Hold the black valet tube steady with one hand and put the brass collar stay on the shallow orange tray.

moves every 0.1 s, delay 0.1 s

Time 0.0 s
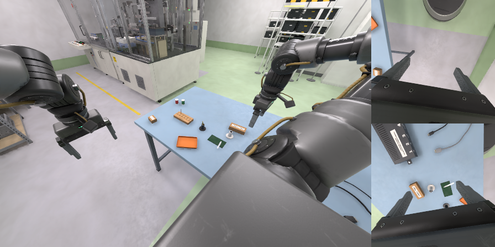C542 R586595367500600500428500431110e614501316 L419585320500600500428500430110e419489256

hold
R500502500 L500502500
R500508500e500508500 L500508500e500508500
R500516500e500516499 L500516500e500516500
R500523499e500522500 L500523499e500522500
R500527500e501525502 L500527500e499524501
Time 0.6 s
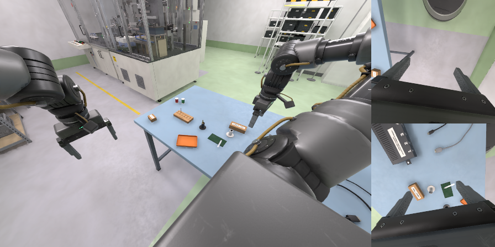C542 R586596367500600500428500431110e614500317 L419586320500600500428500430110e419488257

R500524500e501524501 L500525500e499523501
R500521500e500521500 L500522500e500522500
R500521499e500521500 L500521499e500521500
R500519499e500520500 L500519499e500520499
R500519500e500520500 L500519500e500520499
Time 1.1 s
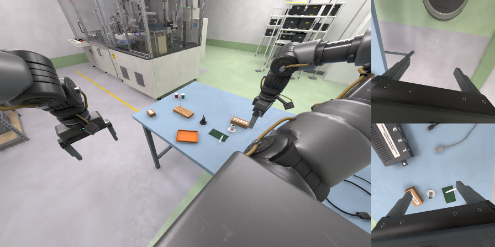C542 R586597366500600500428500431110e614501317 L419587320500600500428500430110e419489257

R500519500e500520500 L499519500e500520500
R500517500e499519499 L499517500e501519499
R499510500e499513498 L500511500e501514498
hold
R500500499 L500499499
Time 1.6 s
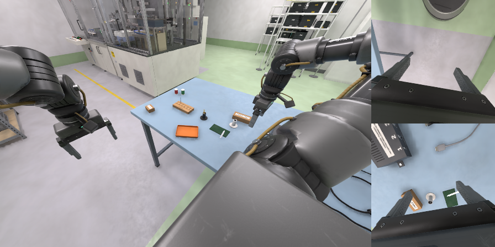C542 R586595367500600500428500431110e614501316 L419585320500600500428500430110e419489256

hold
hold
hold
R498500501501497500500 L502501501501499499500
R495500502502494501500 L506500501501497498500
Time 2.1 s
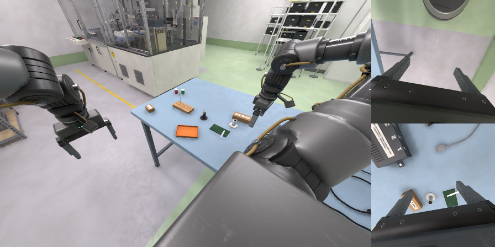C542 R586595367500600500428500430110e614501316 L419585320500600500428500430110e419489256

R491499505504489502500 L512500503502494497500
R488500508506483502500 L518500505504491495500
R482500512509476502500 L526500507505487492500
R478500514512471501460 L531500508506484490460
R474500516515465500460 L537501510506482488460
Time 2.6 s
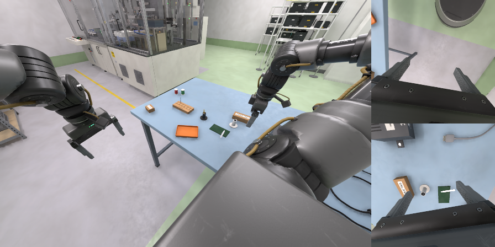C542 R579595371495599510453507412110e615503316 L429585323509599507442511420110e416490256

R471501518517460499460 L541501511507479485460
R469503519519458497460 L544503512506478483463
R469505519521458494473 L544505513505478482500
R469507519522459492500 L544508513504478481500
R468509520524459490500 L545509512503478480500
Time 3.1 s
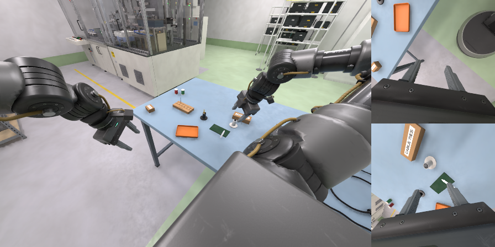C542 R564597381485592535524538411061e617508318 L451587329530592524482530407060e406497256

R468510520525460487500 L545510512502479479500
R470511519526462485500 L544510512501480478500
R470511518527463482500 L544511511500481478500
R470510518528465481500 L543511511500481477500e494539513
R472510517528468479500 L540511510499483477500
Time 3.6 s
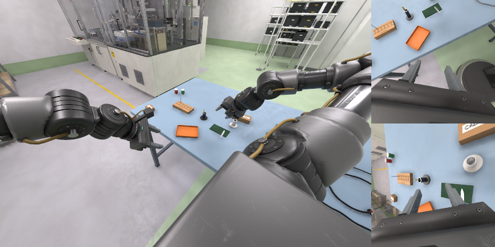C542 R548603391474576560582550472060e619521325 L475592335551576541529529409060e399515262

R476510515527471478500 L534510509498485477500
R480510512525475479500 L528510508498487479500
R484510509523480482500 L521510506497489481500
R490508506519484485500 L515508503498492484500
R495506504515489488500 L509506502499494488500
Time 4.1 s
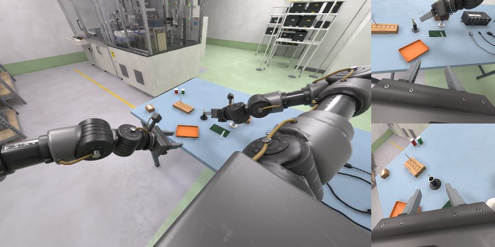C542 R537608398466556575594516530060e617534333 L490597339564556552559508419060e397537267

R497504502511492491500 L505504501499496492500
R499503501507495494500 L501502500499498495500
hold
hold
hold
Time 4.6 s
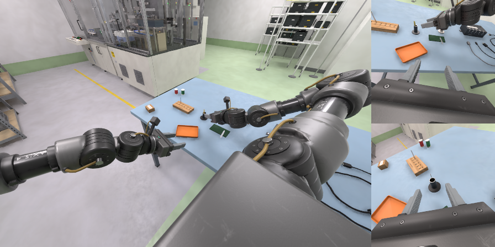C542 R536610399465550579591500541060e616539335 L492599340567550554563500422060e395546267

R499503502
R497508506 L500501500
R494515511
R492519516
R490521518
R491520518500500500482
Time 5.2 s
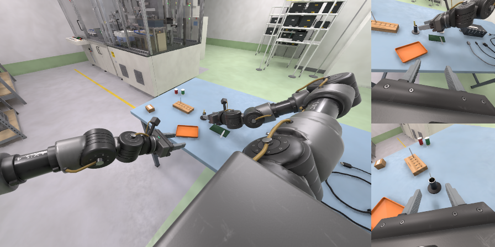C542 R534615403464550579591500541060e613543339 L492599340567550554563500422060e395546267

R491517517
R492514516
R494509512
R497505508
R498501503
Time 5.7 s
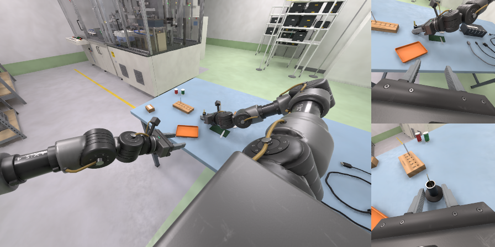C542 R530624412464550579591500541042e607550346 L492599340567550554563500422060e395546267

hold
R500499500
R500500500500500500460
R500500500500500500460
R500500500500500500460
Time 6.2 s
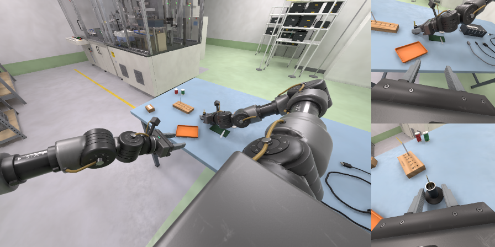C542 R529624413464550579591500541036e607551347 L492599340567550554563500422060e395546267

R500499500500500500472
hold
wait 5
R500497499
R500494498
R498491494500498499500
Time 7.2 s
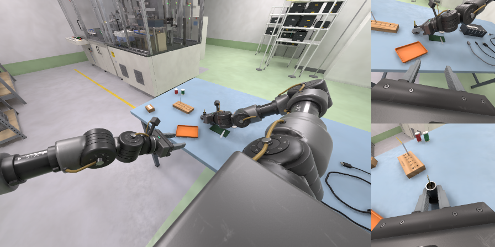C542 R529624413464550579591500541021e607550346 L492599340567550554563500422060e395546267

R495489488500496499500
R491489477499492500500
R487492466499488500500
R484496455499484499500
R481499448499481499500
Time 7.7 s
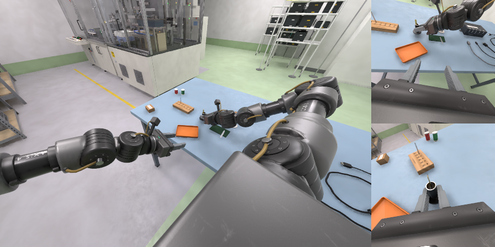C542 R526619404456551574586500551021e610547343 L492599340567550554563500422060e395546267

R479500444499480500500
R480500444500480501500e505499494
R480500445500480501500
R480499445500480501500
R483499450500482501500
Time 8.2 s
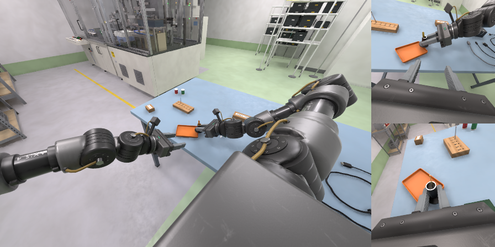C542 R515618376434552555564500577021e613544340 L492599340567550554563500422060e395546267

R486500458501485502500
R489503471501490502500
R493506482500494501500
R497509491500497500500
R499511497
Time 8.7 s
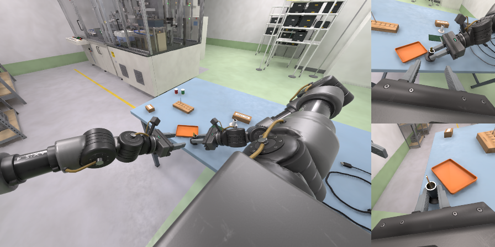C542 R509619357422550539545500589021e612546341 L492599340567550554563500422060e395546267

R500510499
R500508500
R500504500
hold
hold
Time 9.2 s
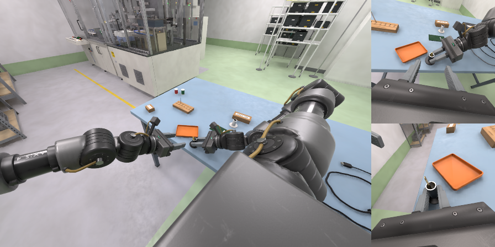C542 R508624356422550538544500590021e610550343 L492599340567550554563500422060e395546267

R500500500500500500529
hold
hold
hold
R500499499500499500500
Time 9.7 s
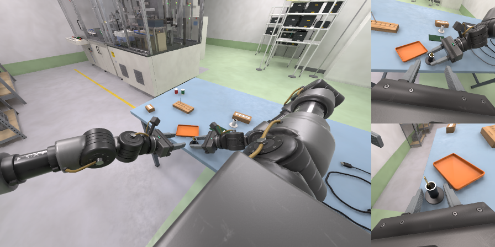C542 R508624356422550538544500590050e610550344 L492599340567550554563500422060e395546267

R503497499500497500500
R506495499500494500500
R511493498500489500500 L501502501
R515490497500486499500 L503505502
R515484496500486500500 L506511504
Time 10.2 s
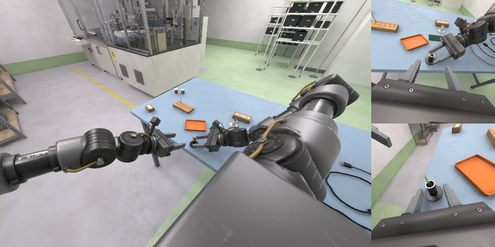C542 R512622355418550528533500594050e613544340 L492599340567550554563500422060e395546267

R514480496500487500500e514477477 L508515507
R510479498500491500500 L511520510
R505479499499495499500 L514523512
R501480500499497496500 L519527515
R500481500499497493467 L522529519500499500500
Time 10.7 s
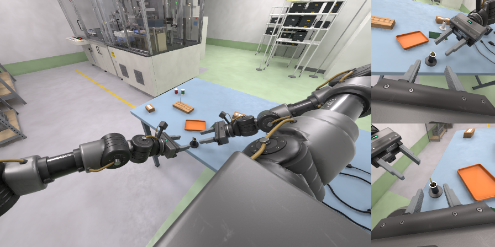C542 R517611354415551514517500599050e619533330 L498609345567550554563500422060e401554271

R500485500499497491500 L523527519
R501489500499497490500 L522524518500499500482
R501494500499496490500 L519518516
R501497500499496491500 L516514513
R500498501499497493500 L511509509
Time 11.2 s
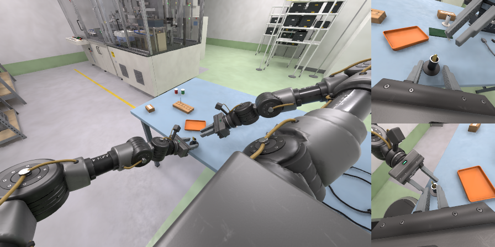C542 R517605354424565508511500599017e619526327 L509622354567550555563500423042e417565276

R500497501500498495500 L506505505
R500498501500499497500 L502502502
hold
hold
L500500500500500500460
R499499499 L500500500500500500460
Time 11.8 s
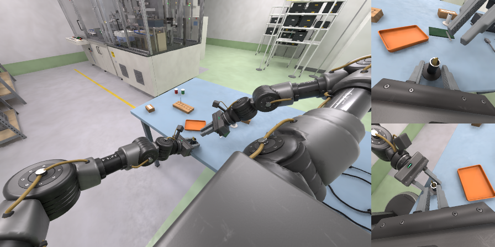C542 R518605355428570506508500600017e618525328 L512624356567550555564500423042e422567277

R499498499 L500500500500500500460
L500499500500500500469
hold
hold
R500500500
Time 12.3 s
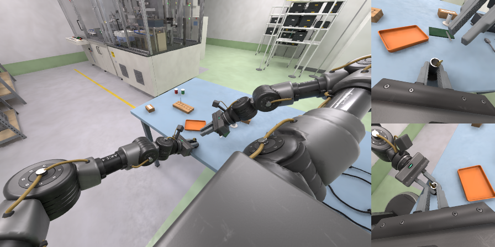C542 R517604354428570506508500600017e618525328 L512624356567550555564500423021e422567277

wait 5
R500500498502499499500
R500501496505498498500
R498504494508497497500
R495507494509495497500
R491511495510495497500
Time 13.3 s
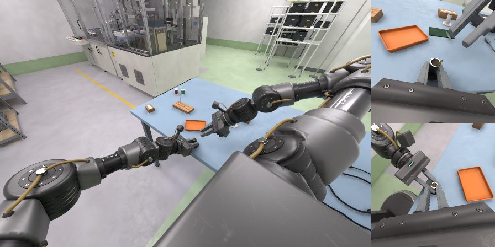C542 R517605353430571509506493600017e618525329 L512624356567550555564500423021e422567278

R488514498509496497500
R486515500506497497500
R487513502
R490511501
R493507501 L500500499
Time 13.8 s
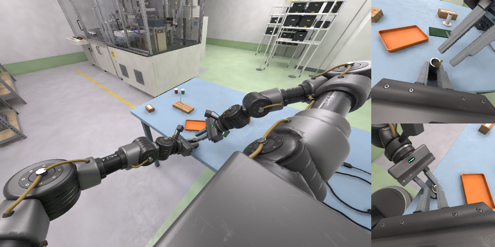C542 R511612352433573513498481598017e614533337 L512624356567550555564500423021e422567277

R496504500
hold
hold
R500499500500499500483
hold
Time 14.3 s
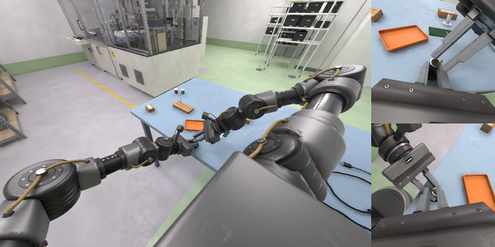C542 R509614353433573513498481598017e613536339 L512624356567550555564500423021e422567277

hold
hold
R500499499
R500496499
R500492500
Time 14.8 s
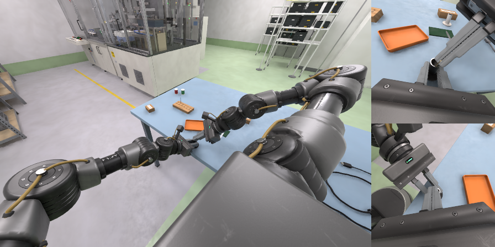C542 R509614353433573512498481598000e613536339 L512624356567550555564500423021e422567277

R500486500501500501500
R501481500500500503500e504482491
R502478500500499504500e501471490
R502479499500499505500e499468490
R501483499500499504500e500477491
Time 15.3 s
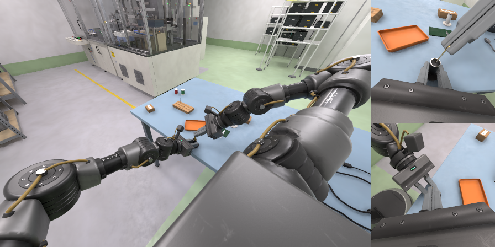C542 R510605353430570512498480598000e614529336 L512624356567550555564500423021e422567277

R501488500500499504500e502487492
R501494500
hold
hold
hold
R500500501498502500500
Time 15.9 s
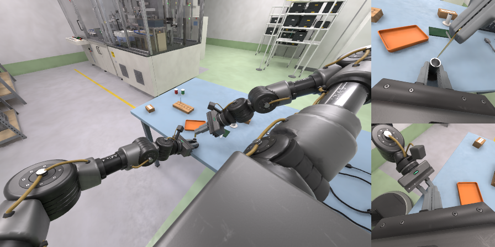C542 R510601353426567512498480598000e614522332 L512624356567550555564500423021e422567277

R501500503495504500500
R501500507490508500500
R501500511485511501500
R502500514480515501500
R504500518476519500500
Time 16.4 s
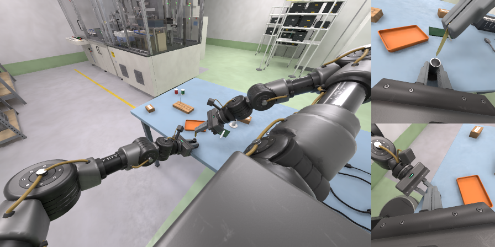C542 R511601356427568510511498599000e614522333 L512624356567550555564500423021e422567277

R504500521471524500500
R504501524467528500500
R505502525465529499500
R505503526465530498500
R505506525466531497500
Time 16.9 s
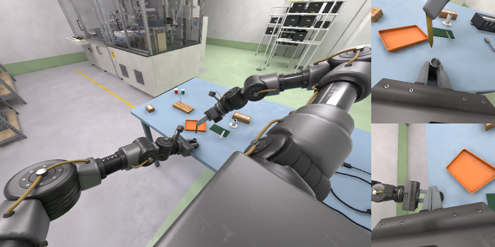C542 R513602368430572503553548570000e612523336 L512624356567550555564500423021e422567277

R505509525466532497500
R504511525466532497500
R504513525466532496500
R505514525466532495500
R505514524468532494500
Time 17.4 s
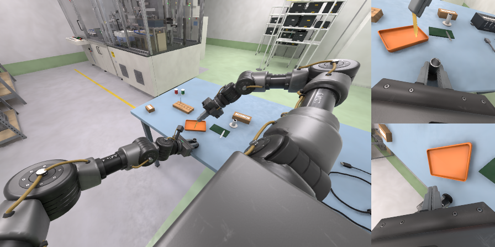C542 R516607382434575495575565492000e608533344 L512624356567550555564500423021e422567277

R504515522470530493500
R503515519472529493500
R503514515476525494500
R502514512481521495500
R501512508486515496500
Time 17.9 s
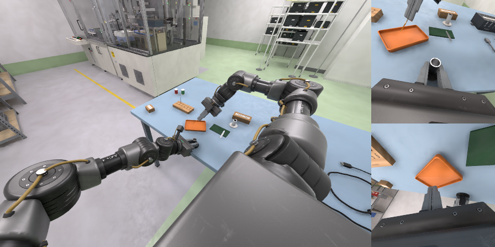C542 R518615392438578489559537428000e602551351 L512624356567550555564500423021e422567277

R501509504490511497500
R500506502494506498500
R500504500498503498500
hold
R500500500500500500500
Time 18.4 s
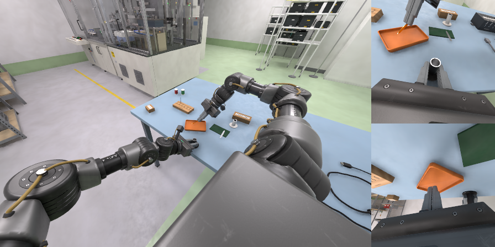C542 R519619394440579487549524416000e598558353 L512624356567550555564500423021e422567277

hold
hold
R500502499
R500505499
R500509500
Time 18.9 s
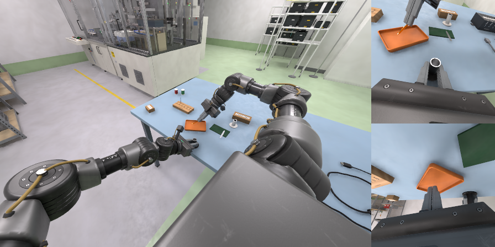C542 R519620394440579487549524416000e598558354 L512624356567550555564500423021e422567277

R500511500
R500510500
R500507500500500500517
hold
hold
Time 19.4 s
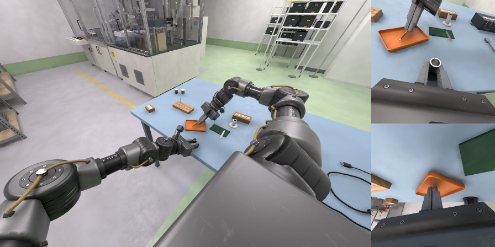C542 R519625394440579487549524416008e598560354 L512624356567550555564500423021e422567277

hold
R500500500
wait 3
R500496499
R500492499 L500499500501500500529
R500487500
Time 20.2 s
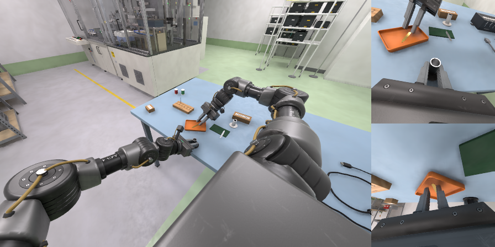C542 R519624394440579487549524416017e598560354 L512624356567550555564500423021e422567277

R500483499
R500481498502498501500
R500482496505495502500
R501485493510489504500
R501489489515484506540 L499500499
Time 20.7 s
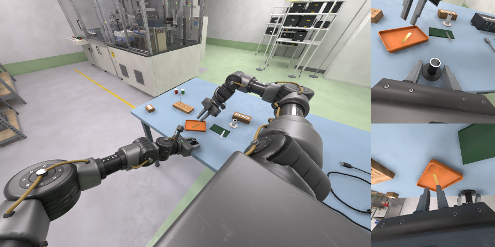C542 R519616393439578488552528419017e599556353 L512624356567550555564500423050e422567277

R501493486521479508540 L497498497
R501496482527474510540e517457483 L494495495
R502497478532470511539 L490490491
R503497476535468511500 L485486488
R503497475537468511500 L482481485e474481493
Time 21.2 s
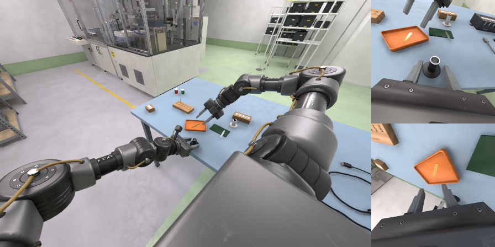C542 R519612385432573493570562464050e607537345 L509622354567550555564500423050e418566277

R503497475539469511500 L479477483
R503496475539471510500 L479475483
R503496475540472508500 L480474483
R503497475541473507500 L481475484
R503498476541474507500 L483477486
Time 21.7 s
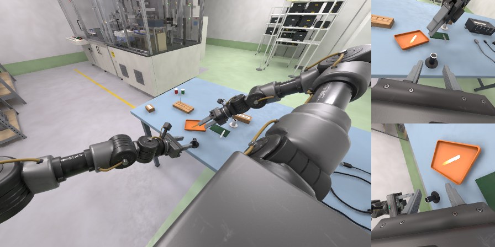C542 R521611372422563501555567551060e611524338 L499610346567550555564501423050e404555272

R503498476539476506500 L488480490
R504497476537479505500 L493485494
R503497477531483504500 L497490497
R503498480524487502500 L499495499
R502499484517491501500
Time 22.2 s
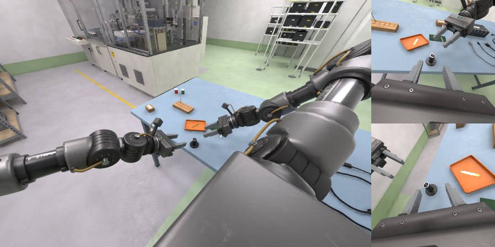C542 R523609360415553508519517597060e612520334 L493601341567550555564501423050e397548268

R501499488510495501500 L500500500
R501499491505498501500
R501500494
hold
hold
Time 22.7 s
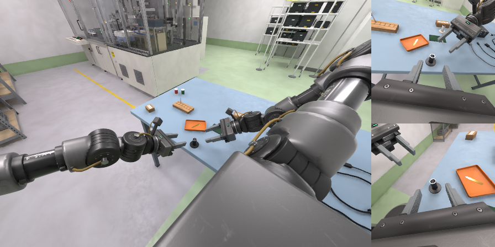C542 R523609354414550509511500599060e613519332 L493600341567550555564500423050e397548268

hold
R497504500
R494509500
R489515500
R484520501
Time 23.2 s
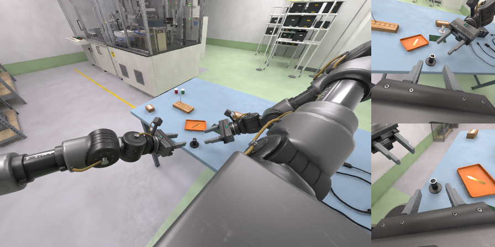C542 R522611354414550509511500599060e613521334 L493600341567550555564501423050e397548268

R480522501
R479522501500500500482
R481518501
R482513501
R486508501
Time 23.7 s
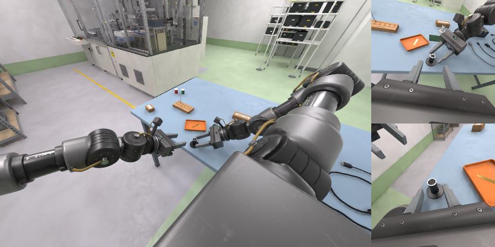C542 R512622354414550509510500599042e611536341 L493600341567550555564500423050e397548268

R491505500
R496502500
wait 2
R500500500500500500460
R500500500500500500460
R500500500500500500460
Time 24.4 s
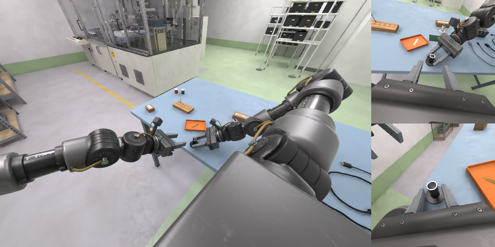C542 R508624355414550509511500599042e610541344 L493600341567550555564500423050e397548268

R500499500500500500460
hold
hold
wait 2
R500497500
R501494500
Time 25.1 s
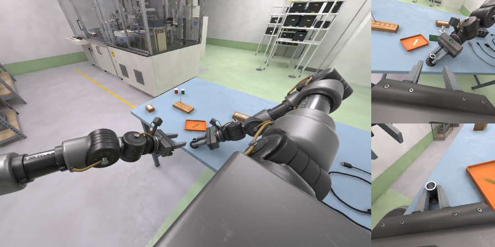C542 R508624355414550509511500599021e610541343 L493600341567550555564500423050e397548268

R502491505500501500500
R504489512500504499500
R508490525500508499500
R512492537500512499500
R515495548500516499500
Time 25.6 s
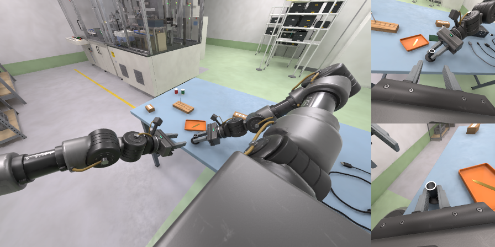C542 R510620360415551514516500599021e611537342 L493600341567550555564500423050e397548268

R518498554499519499500
R519500557500520499500
R519500558500520499500
R520500558501520500500
R520499557501520501500
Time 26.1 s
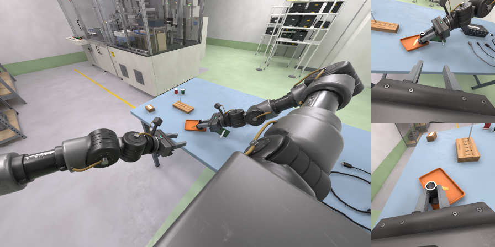C542 R520619388425552540547500588021e611536341 L493600341567550555564500423050e397548268

R518499550501517501500
R515500543501515501500
R511502530501511501500
R507505519501507500500
R503509508501503500500
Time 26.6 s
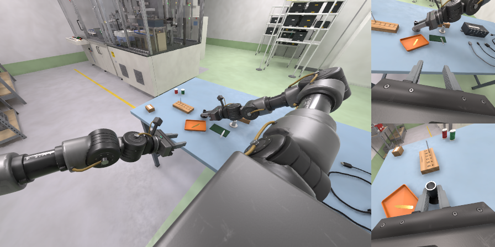C542 R529619412438550560570501572021e609540344 L493600341567550555564500423050e397548268

R500511502
R500510500
R500507499
R500504499
hold
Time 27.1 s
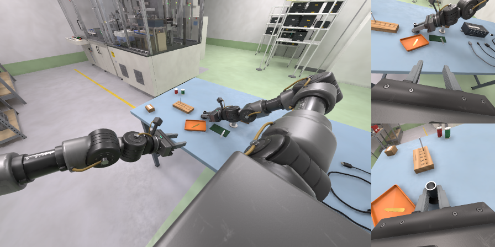C542 R529624415440550562572500570021e608544345 L493600341567550555564500423050e397548268

hold
hold
R500499500500500500529
hold
hold
hold
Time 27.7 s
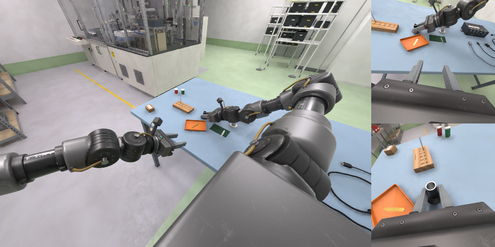C542 R529624415440550562572500570035e608545345 L493600341567550555564500423050e397548268

hold
hold
R501499498
R504496495
R508491491
R513486486
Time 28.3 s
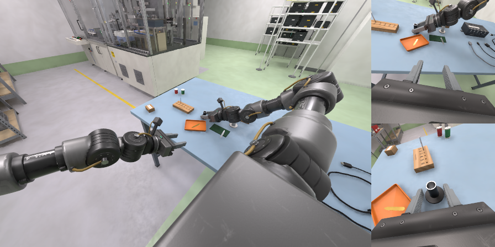C542 R530623414440550562572500570050e608544345 L493600341567550555564500423050e397548268

R516480483
R516475483e509471484
R514474485e509472483
R510477489e507477485
R506482493
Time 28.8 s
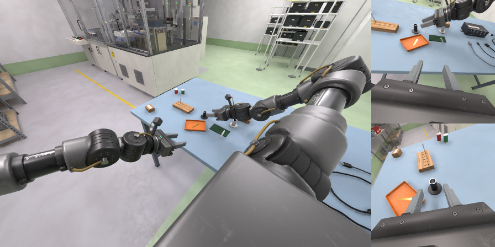C542 R538613406440550562572500570050e612530338 L493600341567550555563500423050e397548268

R502489498
R500494500
hold
R500499500
hold
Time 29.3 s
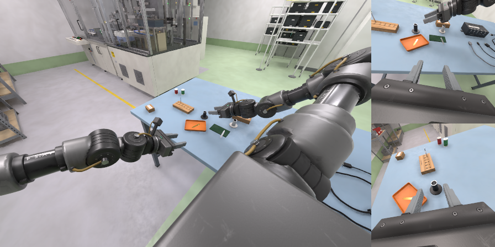C542 R539607404440550562572500570050e614525335 L493600341567550555564500423050e397548268

hold
hold
hold
hold
hold
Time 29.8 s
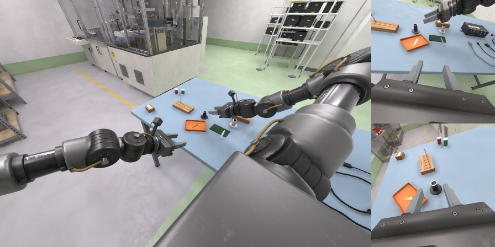C542 R539607405440550562572500570050e614525335 L493600341567550555564500423050e397548268

hold
hold
hold
hold
hold
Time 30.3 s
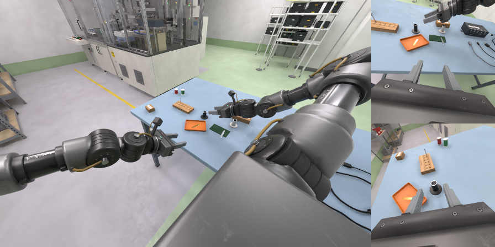C542 R539607405440550562572500570050e614525335 L493600341567550555564500423050e397548268

done
